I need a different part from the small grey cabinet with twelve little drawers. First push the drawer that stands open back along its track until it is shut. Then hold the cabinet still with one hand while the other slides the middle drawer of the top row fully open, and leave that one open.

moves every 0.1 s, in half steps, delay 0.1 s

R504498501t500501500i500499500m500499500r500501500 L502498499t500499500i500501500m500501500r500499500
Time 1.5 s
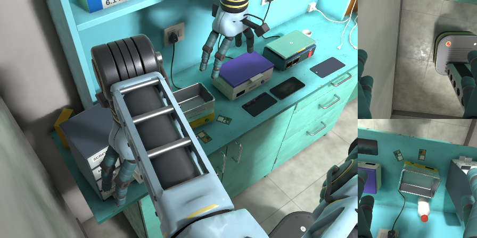C549 R525622406500600500428500431112t519434631i519566631m481566631r481434631e598579426 L481616325500600500572500569112t519566631i519434631m481434631r481566631e518573258

R502500499t500512500i500488500m500488500r500512500 L504500501502498501500t500488500i500512500m500512500r500488500
L503504503504496501500
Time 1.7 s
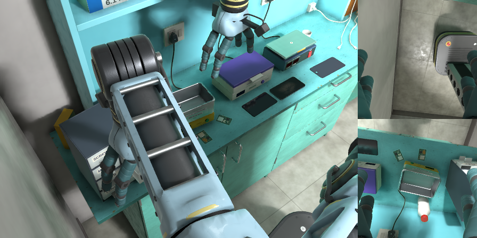C549 R525622406500600500428500431110t519437632i519563632m481563632r481437632e598579426 L481616325500600500572500569110t519563631i519437631m481437631r481563631e518573258

R499500498501498502500t500511500i500489500m500489500r500511500 L502510507508494500500t500489500i500511500m500511500r500489500
R497500497501498504500t500510499i500490499m500490499r500510499 L500516508515490500500t500489500i500511500m500511500r500489500
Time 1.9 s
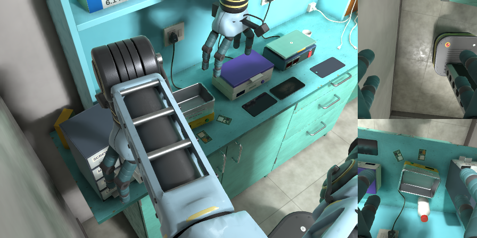C549 R525622406500600500428500431092t519446631i519555632m481555632r481445632e598579426 L481617325500600502571499570093t519554631i519445631m481445631r481555631e518574258

R493500496502496507500t500511500i500490500m500490500r500510500 L499526512521482499500t500489500i500511500m500511500r500489500
R489500493502494507500t500511500i500489500m500489500r500511500 L498534516527476499500t500489500i500511500m500511500r500489500
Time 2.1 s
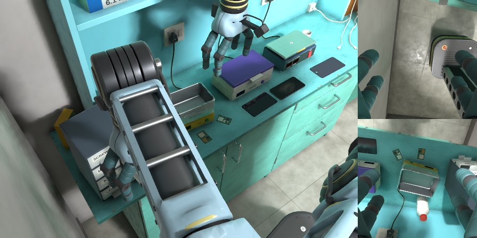C549 R524622406499600501429499430080t519453631i519549631m481549631r481451631e598579426 L481618326500600507568495573080t519547631i519451632m481451632r481549632e517577256

R486500492504494509500t500512500i500489500m500489500r500511500 L499540520532472498500t500489500i500511500m500511500r500489500
R482500491506492510500t500511500i500489500m500489500r500511500 L501542521535472499500t500489500i500511500m500511500r500489500
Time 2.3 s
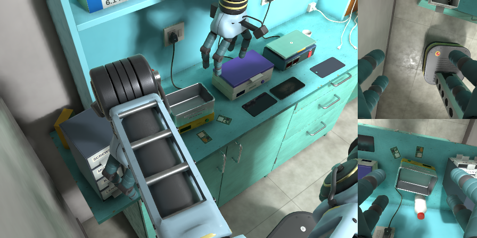C549 R523622405497600501430499429071t519457631i519544631m481544631r481456631e598579426 L480621327500599513564490576071t519543631i519456631m481456631r481544631e518578255

R478502490505492512500t500505500i500490500m500490500r500510500 L503544521537470500500t500489500i500511500m500511500r500489500
R474502487507490514500t500504500i500496500m500496500r500504500 L505546522537470500500t500488500i500511500m500511500r500489500
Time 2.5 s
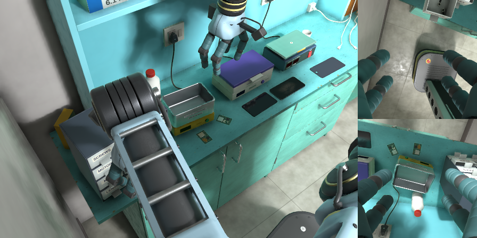C549 R521622404494600503431498427058t519465631i519538631m481538631r481462631e597579425 L480625329499597523557481580058t519536631i519462632m481462632r481538632e519580252

R471502486506488516500t500501500 L505548520538470498500t500488500i500512500m500512500r500488500
R467504485508486519500t500508499i500491499m500491499r500509499 L508548519538470498500t500488500i500512500m500512500r500488500
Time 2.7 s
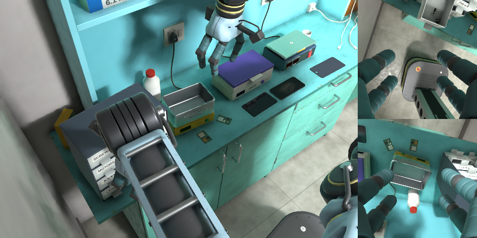C549 R519622403490599504433497426053t519466631i519535631m481535631r481465631e597579424 L480629332497594533550473582044t519529632i519468632m481468632r481532632e523580250

R463504484509486519500t500501500i500498500m500498500r500502500 L508548517538470498500t500494499i500512499m500512499r500488499
R461506482509486521500t500506499i500489498m500489498r500511498 L510548517537468500500t500495499i500506499m500506499r500494499
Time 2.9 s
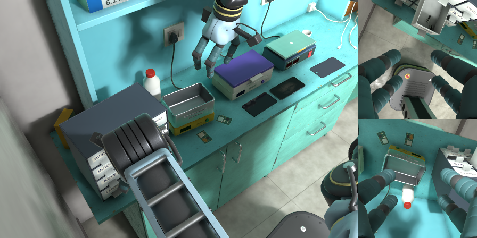C549 R515623402484599506437495422045t519470631i519531631m481531631r481469631e596580423 L480634334494589545541461583028t519520631i519477632m481477632r481523632e528579246

R458506481510484523500t500497500i500502500m500502500r500498500 L512550516537468500500t500498499i500502499m500502499r500498499
R453506481510482525500 L512550516537468500500t500493498i500509497m500509497r500491497
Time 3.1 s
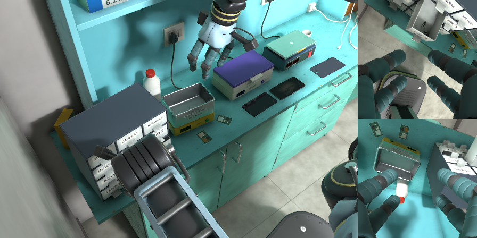C549 R511624400478597508441493419042t519471631i519528631m481528631r481472631e595580422 L481638335490584554533452581024t519519631i519479631m481479631r481521631e531579245

R449508480512480526500e490500485 L515550514537470500500t500501500i500501500m500501500r500499500
R445508479511480528500e488504484 L515550514537470500500t500494498i500512496m500512496r500488496
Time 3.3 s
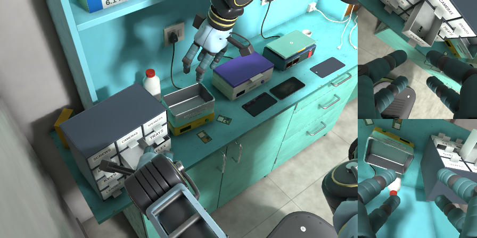C549 R508624399472596509445492417047t519468631i519531631m481531631r481469631e594581422 L482641337486579560527445579018t519516630i519482630m481482630r481518630e533578244

R444510479513480528500e488506484 L515550512535470499500t500501501i500499501m500499501r500501501
R441510480513478530500 L517550513536470497500t500494498i500509497m500509497r500491497
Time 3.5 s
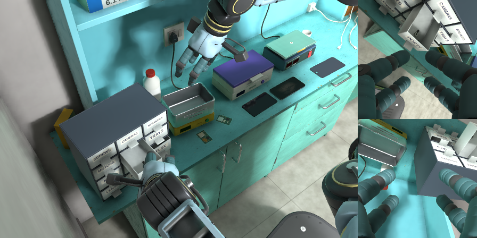C549 R501625397463592511452491413049t519467631i519533631m481533631r481467631e593581420 L483647338480571568519435574012t519515629i519487629m481487629r481513629e535579243

R441514480513478530500 L517550513536470497500t500503501i500495502m500495502r500505502
R441514482513478530500 L519550513538470498500t500503501i500496502m500496502r500504502
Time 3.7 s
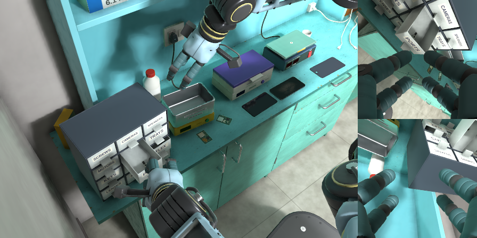C549 R496626396455588512458491410050t519467631i519533631m481533631r481467631e592582419 L484651339474564573512427568010t519514629i519488629m481488629r481512629e535579243

R441516482513478530500 L517550513537468500500
R443516483513478530500 L518550511537468500500t500502501
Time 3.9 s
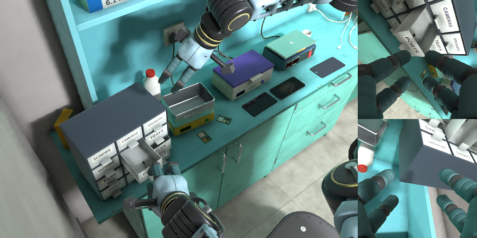C549 R492627395449585512463491408050t519467631i519533631m481533631r481467631e591583418 L485654340470558576507422562017t519517630i519484630m481484630r481516630e534579243

R442520485513478530500 L516552510535468499500
R441522487513478530500 L515552512535468499500
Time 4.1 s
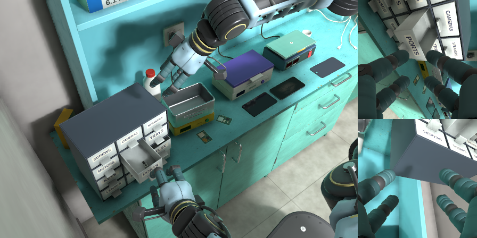C549 R485629393440579512471492405050t519467631i519533631m481533631r481467631e589586417 L486659342461547579500414552019t519518631i519483631m481483631r481517631e529583245

R441522489513478530500 L513552512535470499500
R442524491513480530500 L511552513535470499500
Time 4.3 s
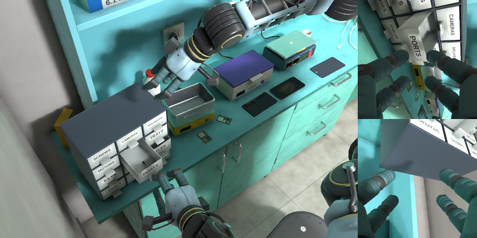C549 R480631392433573510478494403050t519467631i519533631m481533631r481467631e588588416 L487663343454540580496410542019t519518631i519482631m481482631r481518631e524588246

R448524493513480530500e485526486 L509548513535472499500
R454526494511482528500 L505544514532474498500
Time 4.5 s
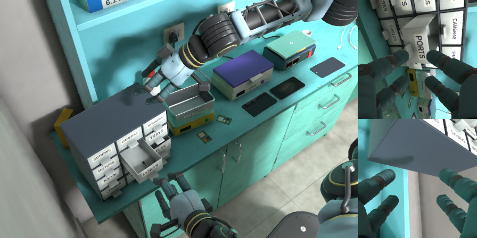C549 R475633391426567509484495401050t519467631i519533631m481533631r481467631e587591415 L487668344448532579492406532019t519518631i519482631m481482631r481518631e519594248

R461522498510484523500 L503536513527476499500
R469520498508486519500 L501530511521480499500
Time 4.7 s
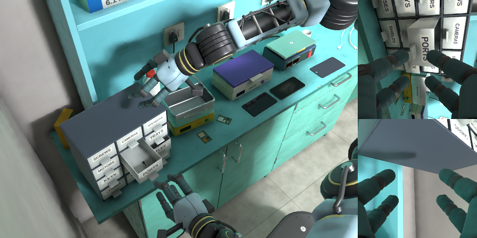C549 R471635390421562507489498401050t519467631i519533631m481533631r481467631e586593414 L487671345443525578490403523019t519518631i519482631m481482631r481518631e515600251

R477514502507490514500 L500520508515486500500
R485510500504494509500 L498514506510490501500
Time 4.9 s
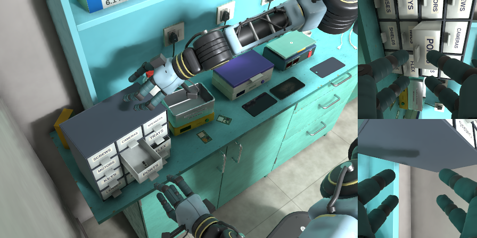C549 R469636391419559506492499400050t519467631i519533631m481533631r481467631e586594413 L487673346440522577489402519019t519518631i519482631m481482631r481518631e514602253

R494506500502496507500 L499506504506494500500
hold
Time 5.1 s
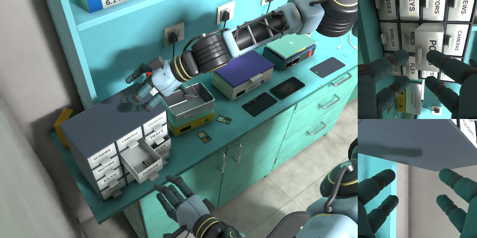C549 R467637391418557505494500400050t519467631i519533631m481533631r481467631e585595413 L487674346438520576488402516019t519518631i519482631m481482631r481518631e512605254

R502500501
hold
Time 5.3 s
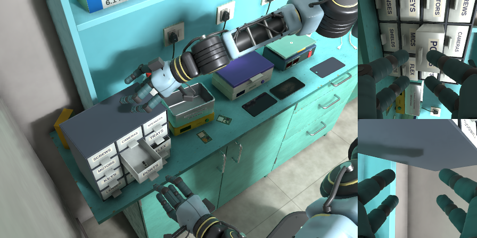C549 R467637391417556505495500400050t519467631i519533631m481533631r481467631e585596413 L487674346437519575488402515019t519518631i519482631m481482631r481518631e512606255

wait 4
R506496500 L504496499
hold
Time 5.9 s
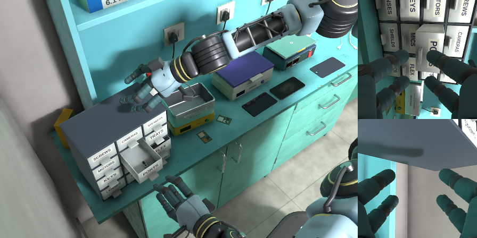C549 R467637391417556505495500400050t519467631i519533631m481533631r481467631e585596413 L486674346437519575488402515019t519518631i519482631m481482631r481518631e512606255

hold
L504498501
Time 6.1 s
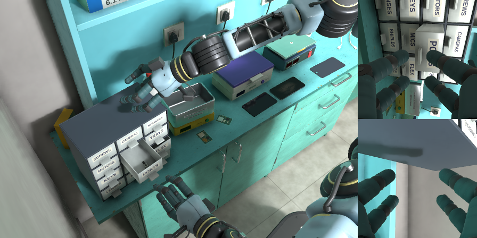C549 R467637391417556505495500400050t519467631i519533631m481533631r481467631e585596413 L487674346437519575488402515019t519518631i519482631m481482631r481518631e512606255

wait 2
R504502499
R504518499 L499500502
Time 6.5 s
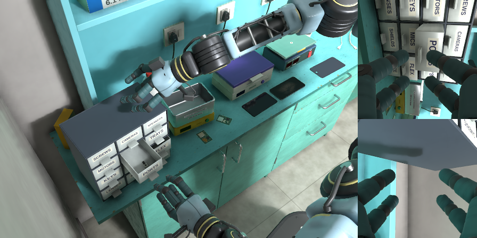C549 R467637391417556505495500400050t519467631i519533631m481533631r481467631e585596413 L487674346437519575488402515019t519518631i519482631m481482631r481518631e512606255

R504536499 L496502507
R502550499 L490506516
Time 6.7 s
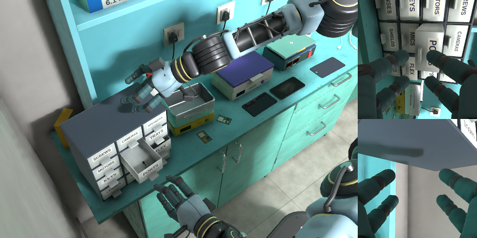C549 R468638391417556505495500400050t519467631i519533631m481533631r481467631e585597413 L487674346437519575488402515019t519518631i519482631m481482631r481518631e511606255

R502552499 L481506524
R502544499 L475504531
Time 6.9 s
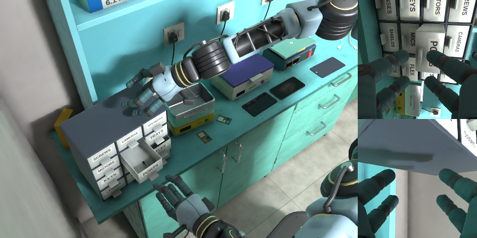C549 R467643390417556505495500400050t519467631i519533631m481533631r481467631e585600413 L486674348437519575488402515019t519518631i519482631m481482631r481518631e511608256

R504530501 L472502534
L472500536
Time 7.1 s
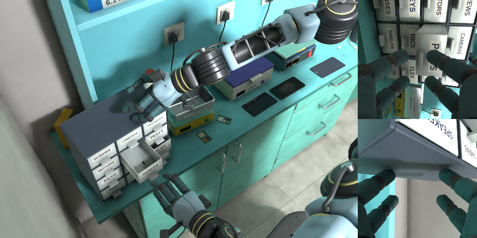C549 R467645390417555504495500400049t518467631i519533631m481533631r481467631e585600413 L484675350437519575488402515019t519518631i519482631m481482631r481518631e510608257

L469502539
L466500541
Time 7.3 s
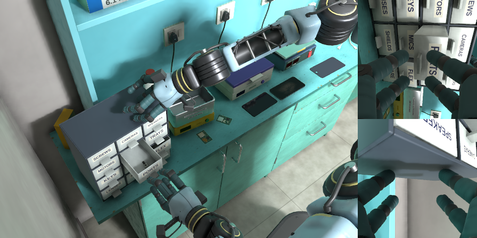C549 R468645390416554504495499400050t518467631i519532630m481533631r481467631e585601413 L481675353437519575488402515019t519518631i519482631m481482631r481518631e508611259

Ri500501501 L466500541
Rt502500501 L467500539
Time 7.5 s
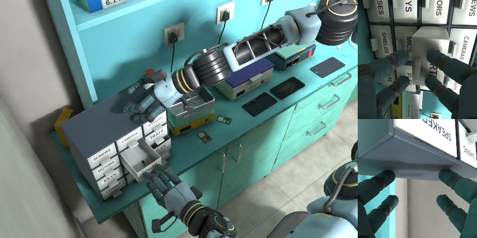C549 R468645390416554504495499400050t517467631i519532630m481533631r481467631e585601413 L478675356437519575488402515019t519518631i519482631m481482631r481517631e507612261

L467500539r500501500
L466500541
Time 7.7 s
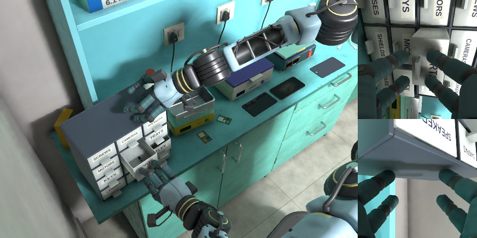C549 R468645390416554504495499400049t517467631i519532630m481533631r481467631e585601413 L476675360437519575488402515019t519518631i519482631m481482631r481517631e506614262

Rt502500500i500502501 L467500539
L469500537
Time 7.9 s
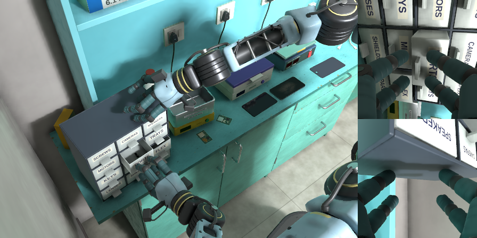C549 R468645390416554504495499400049t518467631i519532631m481533631r481467631e585601413 L474675362437519575488402515019t519518631i519482631m481482631r481518631e506614263

Rt503500500 L470500534
Ri500502502 L476500529
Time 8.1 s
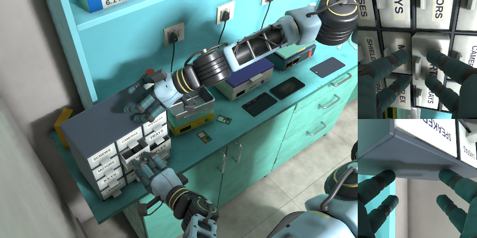C549 R468645390416554504495499400049t518467631i519533631m481533631r481467631e585601413 L471675366437519575488402515019t519518631i519482631m481482631r481518631e505616266

L481500524
L487500519
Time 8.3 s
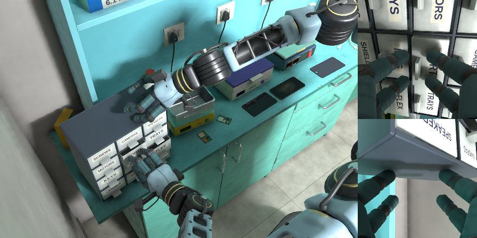C549 R468645390416554504495499400049t518467631i519532631m481533631r481467631e585601413 L469675368437519575488402515019t519518631i519482631m481482631r481518631e504617267

L490500514
hold
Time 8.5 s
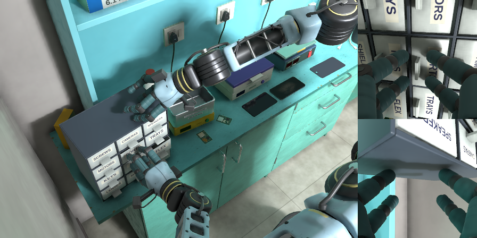C549 R468645390416554504495500400049t518467631i519532631m481533631r481467631e585601413 L468675369437519575488402515019t519518631i519482631m481482631r481518631e504618268

Ri500503501 Lr500501501
hold
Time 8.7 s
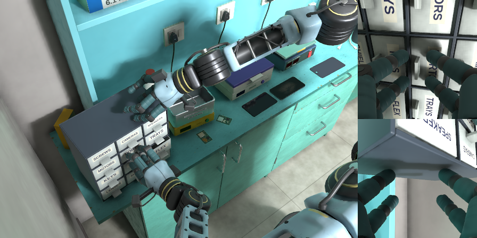C549 R468645390416554504495500400049t518467631i519532631m481533631r481467631e585601413 L468675370437519575488402515019t519517631i519482631m481482631r481517631e504618268

Lr500502501
hold
Lt500501501
Ri500504501 L501502498500500500500
L509500490r500503501
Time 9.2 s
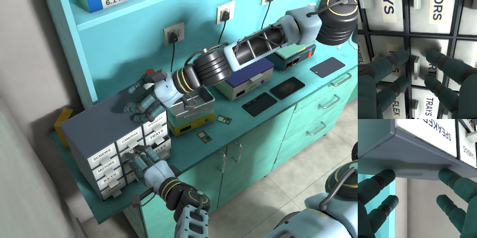C549 R468645390416554504495500400049t518467631i519532631m481533631r481467631e585601413 L468675370437519575488402514019t519517631i519482631m481482631r481518631e504618268

L516496477501500502500t500502500
Rt503500500i500504500 L524490465503500503500t500501500r500500499
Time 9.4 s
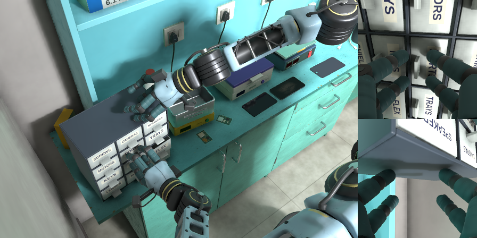C549 R468645390416554504495500400049t518467631i519533631m481533631r481467631e585601413 L468674369437519575488402514020t519518632i519482631m481482631r481519632e504617268

R499522502 L521478460505500503500t500500499r500499500
L516466463505500503500t500499500
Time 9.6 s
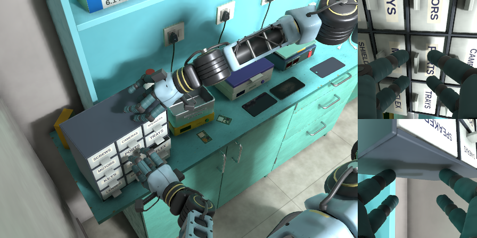C549 R468645390416554504495500400049t519468631i519533631m481533631r481467631e585601413 L471673365437517576489401513020t519519631i519482631m481482631r481519631e505615264

L503456472r500499500
L492450481503500503500
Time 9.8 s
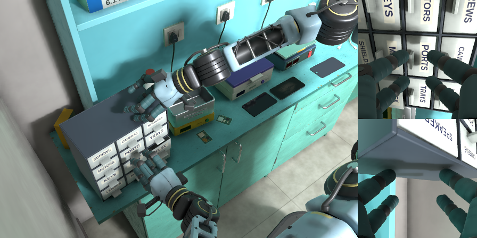C549 R468645390416554504495500400049t519468631i519533631m481533631r481467631e585601413 L472670362437516576490401512020t519518631i519482631m481482631r481519631e506614263

L483452495505500503500
L475460510505500505500
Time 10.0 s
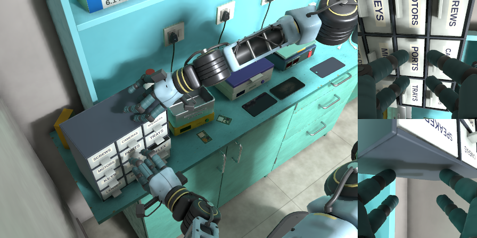C549 R468645390416554505495500400049t519468631i519533631m481533631r481467631e585601413 L471666361436514576491401511019t519518631i519482631m481482631r481518631e507611260

Ri500503501 L470472521
Rt502499500 L471484525503500503500
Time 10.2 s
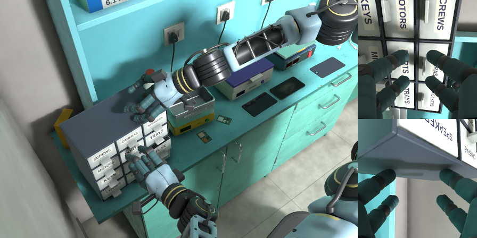C549 R468645390416554505495500400049t519468631i519533631m481533631r481467631e585601413 L468662362436512576493401509019t519518631i519482631m481482631r481518631e508609260

L477494523
L485500519502500501500
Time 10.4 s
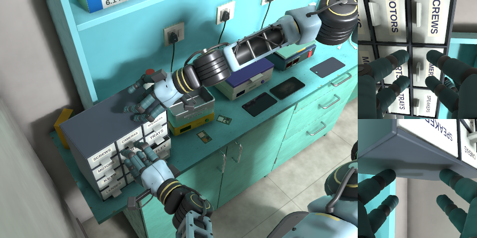C549 R468645390416554504495500400050t519468631i519533631m481533631r481467631e585601413 L466661364436511576493401509019t519518631i519482631m481482631r481518631e507610261

L491502512
L494502507
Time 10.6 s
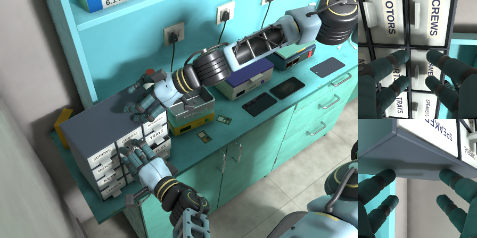C549 R468645390416554504495500400050t519467631i519533631m481533631r481467631e585601413 L465661365436511576493401508019t519518631i519482631m481482631r481518631e507611261

Rt502498501i500503502
hold
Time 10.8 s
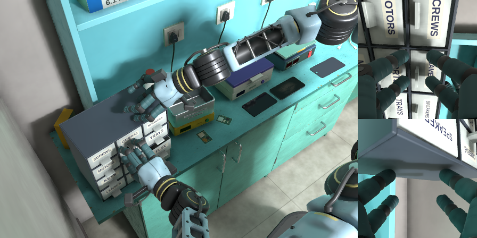C549 R468645390416554504495500400049t519467631i519533631m481533631r481467631e585601413 L465661365436511576493401508019t519518631i519482631m481482631r481518631e506611262

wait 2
Ri500504501
L497504503
L495504503
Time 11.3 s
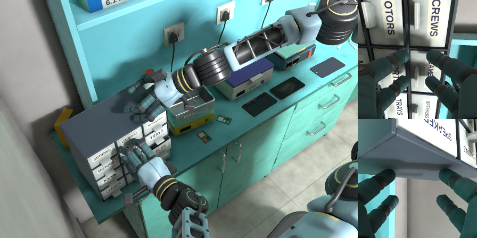C549 R468645390416554504495500400049t519467631i519533632m481533631r481467631e585601413 L465661365436511576493401508019t519518631i519482631m481482631r481518631e506611262

hold
L497504503
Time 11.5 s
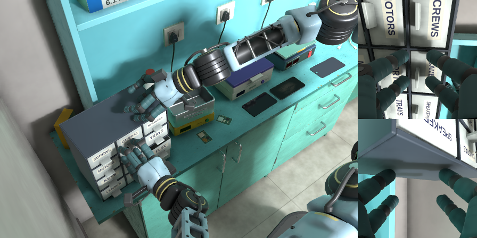C549 R468645390416554504495500400049t519467631i519533632m481533631r481467631e585601413 L465662365436511576493401508019t519518631i519482631m481482631r481518631e506611262

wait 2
Ri500505500
Lt500494500i500505500m500505500r500495500
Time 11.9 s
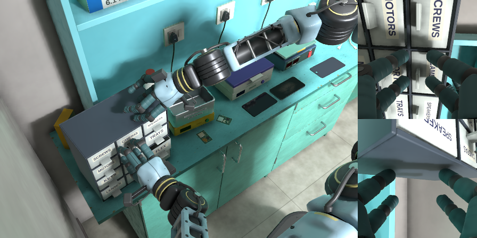C549 R468645390416554504495500400049t519467631i519533632m481533631r481467631e585601413 L465662365436511576493401508019t519518631i519482631m481482631r481518631e506611262

L495502505
L494502509t500494500i500505500m500505500r500495500
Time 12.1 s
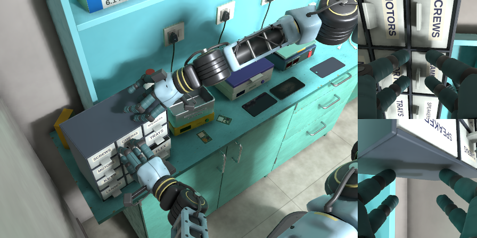C549 R468645390416554505495500400049t519467631i519533631m481533631r481467631e585601413 L464662366436511576493401508012t519514631i519485631m481485631r481515631e506612262

L492500508t500494500i500505500m500505500r500495500
Rt503497500 Lt500494500i500505500m500505500r500495500
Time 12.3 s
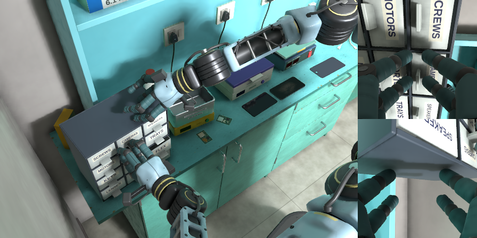C549 R468645390416554505495500400049t519468631i519533631m481533631r481467631e585601413 L464662366436511576493401508008t519512631i519487631m481487631r481513631e506612263

L497502503t500494500i500505500m500505500r500495500
Lt500495500i500505500m500505500r500495500
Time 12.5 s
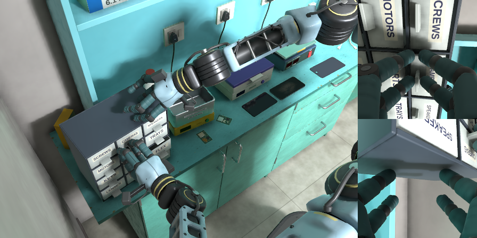C549 R468645390416554505495500400049t519467631i519533631m481533631r481467631e585601413 L463662366436511576493401508000t519507631i519491631m481490631r481510631e506612263

Li500505500m500501500r500495500
Lt500492496i500511495m500511495r500489495
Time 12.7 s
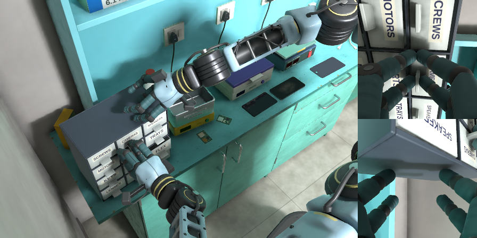C549 R468645390416554505495500400050t519467631i519533631m481533631r481467631e585601413 L464662366436510576493401508000t519505632i519492632m481491632r481509632e506612263

Rt502497500i500505501 Lt500482489i500526483m500527483r500473483
Lt500474481i500537469m500538470r500462469
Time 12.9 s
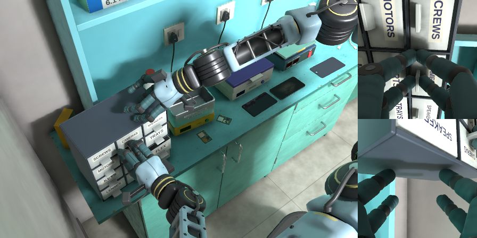C549 R468645390416554504495500400050t519467631i519533631m481533631r481467631e585601413 L464662366436510576493401508000t519504631i519493631m481492631r481508632e506612263

Lt500474481i500538468m500538468r500461468
Lm500538469
Lr500462469
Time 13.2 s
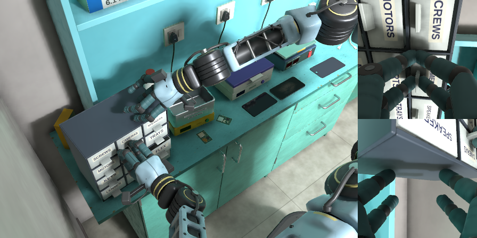C549 R468645390416554504495500400050t519467631i519533631m481533631r481467631e585601413 L463662366436510576493401508000t519503630i519494630m481493630r481507631e506612263

Rt502497501
L499502502
Lt500477483i500536471m500537471r500463470
Ri500505502 L502502499t500482488i500529479m500530479r500470479
L506502493t500488492i500520486m500523486r500477486
L515502483t500495497i500511493m500514493r500486493
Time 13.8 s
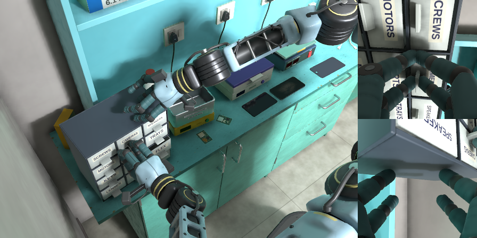C549 R468645390416554504495500400049t519467631i519533631m481533631r481467631e585601413 L464662366436510576493401508000t519504629i519494630m481493630r481507631e506612263

Ri500506501 L524502473t500501500i500501499m500505498r500495498
L533502463t500502500i500499499m500503498r500496498
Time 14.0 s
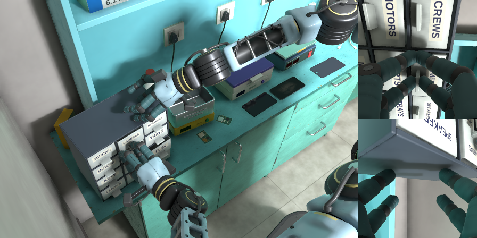C549 R468645390416554504495500400049t519467631i519533631m481533631r481467631e585601413 L465662365436511576493401508000t519504629i519493630m481493631r481508631e506611262

L538500456m500504498
L539500454i500500499
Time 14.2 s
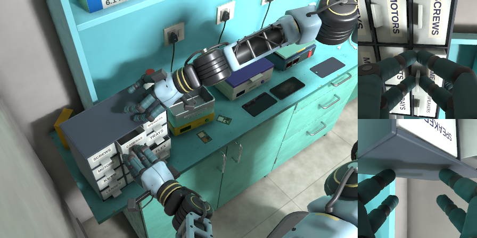C549 R468645390416554504495500400049t519467631i519533631m481533631r481467631e585601413 L468662361436511576493401508000t519506630i519492630m481492631r481509631e507610260

L541500453t500493496i500511494m500515493r500485492
L541502453t500483489i500525483m500529481r500470481
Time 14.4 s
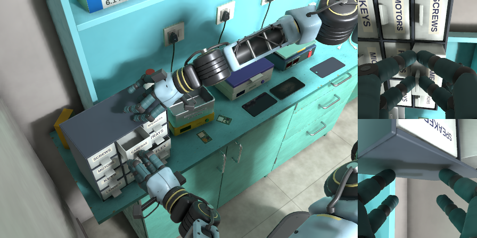C549 R468645390416554504495500400049t519467631i519533631m481533631r481467631e585601413 L471662357436511576493401508000t519506629i519492629m481492631r481508631e509608258

L539502454t500477483i500534472m500538469r500461469
L536502458t500484489i500526482m500531478r500469478
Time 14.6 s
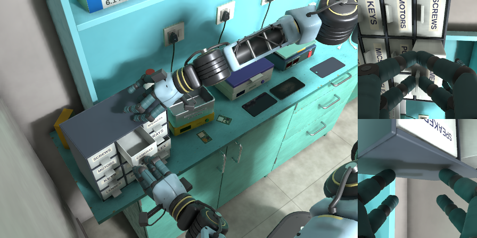C549 R468645390416555504495500400049t519467631i519533631m481533631r481467631e585601413 L474662353436511576493401508000t519504628i519494628m481493630r481507630e511605256

L530502465t500491495i500517490m500524486r500477486
L524502473t500497499i500508496m500515493r500485493
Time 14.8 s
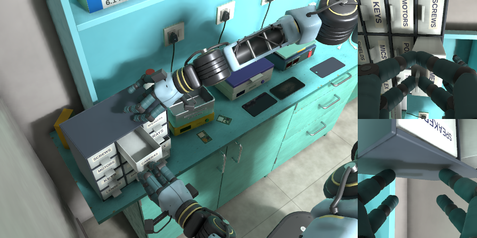C549 R468645390416554504495500400049t519467631i519533631m481533631r481467631e585601413 L478662350436511576493401508000t519504627i519494628m481493630r481507630e512603254

L517502482t500503502i500498501m500506498r500495498
Ri500507501 Lt500504502i500496502m500504499r500497499e509500490
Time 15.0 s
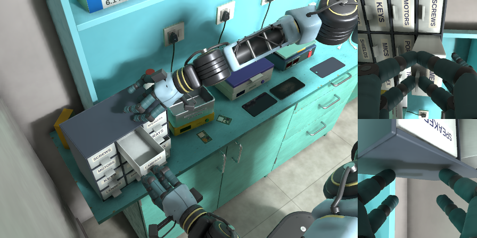C549 R468645390416554504495500400049t519467631i519533631m481533631r481467631e585601413 L479662347436510576493401508000t519505628i519494628m481492631r481507631e513601253

Lm500504498r500496498
Rt502496501 Lt500501500i500499500m500506497r500493497
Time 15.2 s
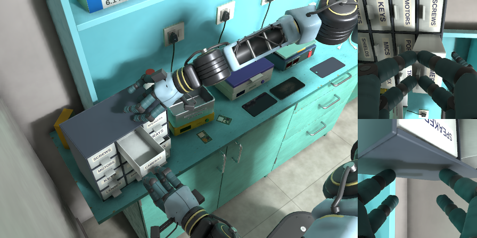C549 R468645390416555504495500400049t519467631i519533631m481533631r481467631e585601413 L480662347436511576493401508000t519508629i519491629m481492631r481509631e514601252

Lt500488493i500518490m500522487r500477487
Ri500507500 Lt500477485i500532476m500535474r500464473
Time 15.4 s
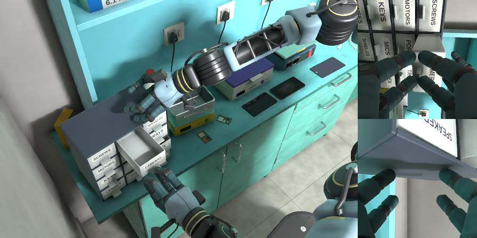C549 R468645390416554504495500400049t518467631i519533631m481533631r481467631e585601413 L480662346436511576493401508000t519506628i519493628m481493630r481508631e515601252

Lt500477484i500532474m500537470r500461469
L499502502500500500500t500482488i500527479m500529476r500467474
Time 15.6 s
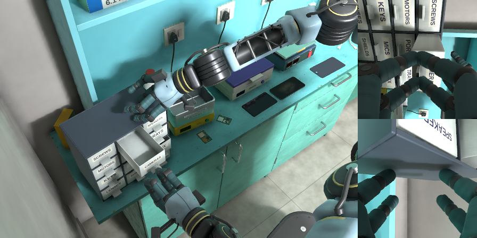C549 R468645390416554505495500400049t518467631i519533631m481533631r481467631e585601413 L481662346436511576493401508000t519504627i519495627m481498628r481506630e515601252

Rt502496500 Lt500495496i500513491m500514489r500482487
R499522502 Lt500516502i500488501m500489500r500506498
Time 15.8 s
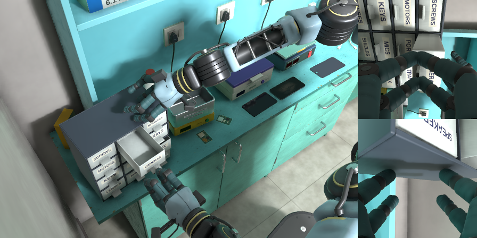C549 R468645390416554505494500400049t519467631i519533631m481533631r481467631e585601413 L481662346436510576493401508000t519505627i519495627m481498628r481507630e515601252

Lt500527504i500473504m500474503r500521501
Ri500507501 L498502501t500525504i500473505m500475504r500522502
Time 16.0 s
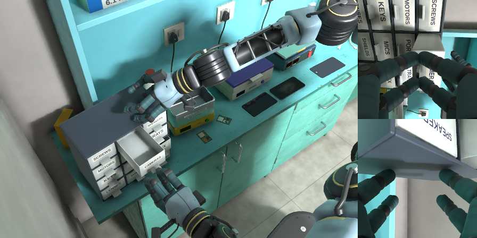C549 R468645390416554505494500400050t519467631i519533631m481533631r481467631e585601413 L481662346436510576493401508004t519512628i519492626m481494627r481509629e515601252

Lt500514502i500481503r500517502
Lt500503500i500493501m500492501
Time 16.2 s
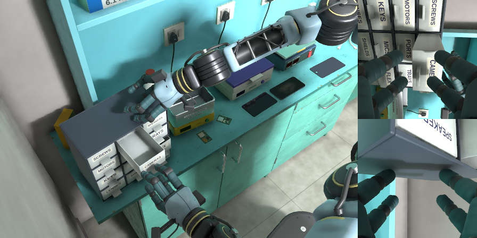C549 R468645390416554505495500400050t519467631i519533631m481533631r481467631e585601413 L480662346436510576493401508040t519529631i519473631m481477631r481524631e515601252

Lt500499500i500499500m500498500r500502500
Lt500498500i500502500
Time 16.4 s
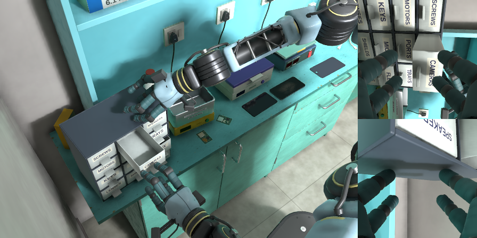C549 R468645390416554505495500400050t519467631i519533631m481533631r481467631e585601413 L480662346436510576493401508044t519530631i519470631m481472631r481528631e515601252

Rt503496500 Lt500498500r500499500
Lt500498500i500502500
Ri500507502 Li500502500m500501500
hold
Ri500508502 Lt500499500
Rt502496501 Lt500499500i500501500
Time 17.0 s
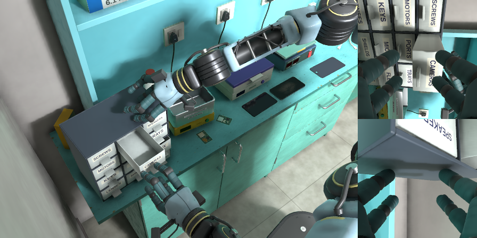C549 R468645390416554504495500400050t519467631i519533631m481533631r481467631e585601413 L480662346436510576493401508040t519528631i519472631m481473631r481527631e515601252

Lt500499500i500501500
R499520502i500508501 Lt500498500i500502500r500499500
R499512502 L502502499t500499500
R501496502e501484498 L508502492
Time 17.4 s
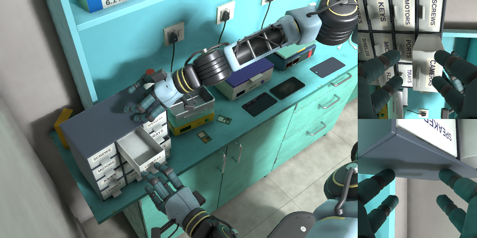C549 R468645390416555504495500400050t519467631i519533632m481533631r481467631e585601413 L481662346436510576493401508037t519526631i519473631m481473631r481527631e515601252

R510472503e504470507 L518500480
R524448502e513458522 L527500470
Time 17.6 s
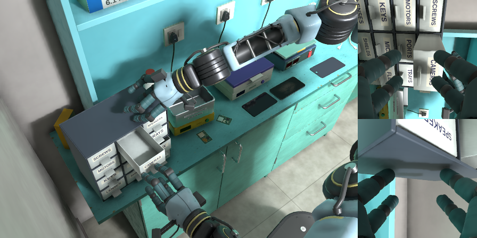C549 R468644390417556504495500400057t520465632i519538632m481533631r481467631e585599413 L481662345436511576493401508036t519526631i519474631m481473631r481526631e515600251

R544432499t500499500i500498499 L534498464
R559436495t498503500i500495499 L536496464
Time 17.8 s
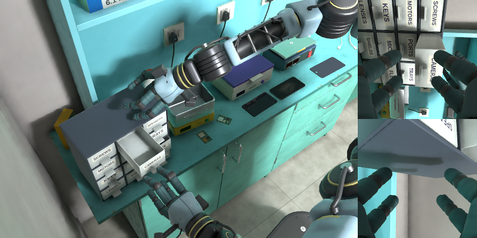C549 R470639391417556505494500400060t521463632i519539632m481533631r481467631e587595416 L484662342436511576493401508036t519526631i519474631m481473631r481526631e517599250

R555456496i500494499 L529498470
R540476498t499503499 L518500480
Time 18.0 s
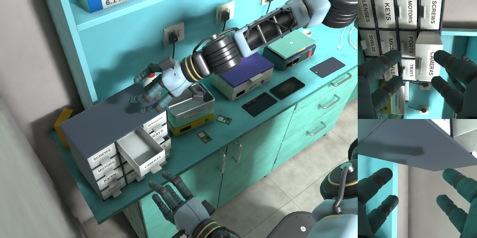C549 R475634390417555505494500400054t519465632i519536631m481533631r481467631e590592420 L486662339436511576493401508036t519526631i519474631m481473631r481526631e518597249

R523490500
hold
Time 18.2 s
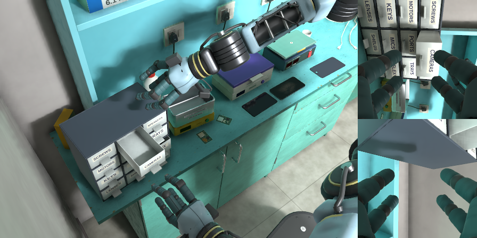C549 R477634390417555505494500400052t519466631i519534631m481533631r481467631e590591421 L487662338436511576493401508036t519526631i519474631m481473631r481526631e518596249

R506498500
hold
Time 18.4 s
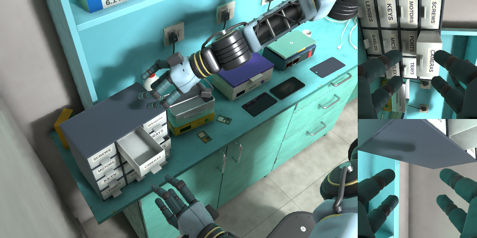C549 R478633390417556505494500400051t519467631i519534631m481533631r481467631e591590422 L487662338436511576493401508036t519526631i519474631m481473631r481526631e518596249

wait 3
L504498499
R502500499 L507498498
hold
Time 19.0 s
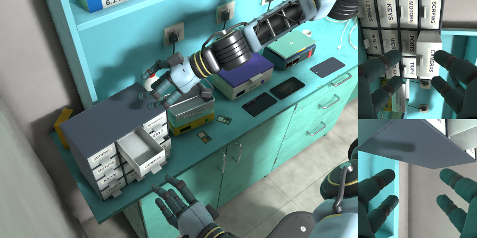C549 R478633390417556505495500400051t519467631i519534631m481533631r481467631e591590422 L487662338436510576493401508036t519526631i519474631m481473631r481526631e518596249

L504498499
R502500501
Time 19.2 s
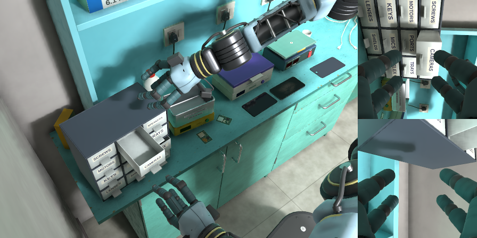C549 R478633390417556505495500400051t519467631i519534631m481533631r481467631e591590422 L488662338436510576493401508036t519526631i519474631m481473631r481526631e518596249

hold
hold
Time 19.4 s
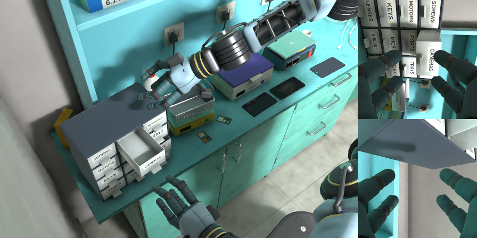C549 R478634390417556505495500400051t519467631i519534631m481533631r481467631e591590422 L488662338436510576493401508036t519526631i519474631m481473631r481526631e519596249

hold
hold
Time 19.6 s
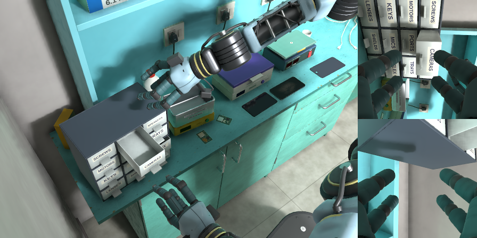C549 R478634390417556505495500400051t519467631i519534631m481533631r481467631e591590422 L488662338436510576493401508036t519526631i519474631m481473631r481526631e519596249

hold
hold
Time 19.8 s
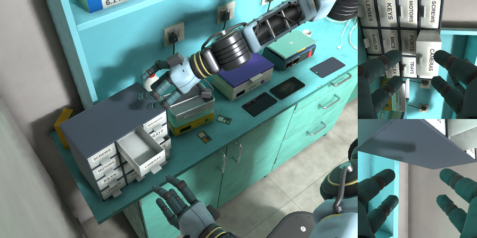C549 R478634390417556505495500400051t519467631i519534631m481533631r481467631e591590422 L488662338436510576493401508036t519526631i519474631m481473631r481526631e519596249

hold
hold
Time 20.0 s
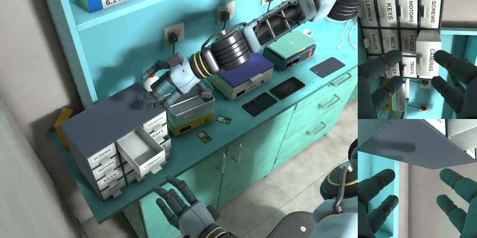C549 R478634390417556505495500400051t519467631i519534631m481533631r481467631e591590422 L488662338436510576493401508036t519526631i519474631m481473631r481526631e519596249

done
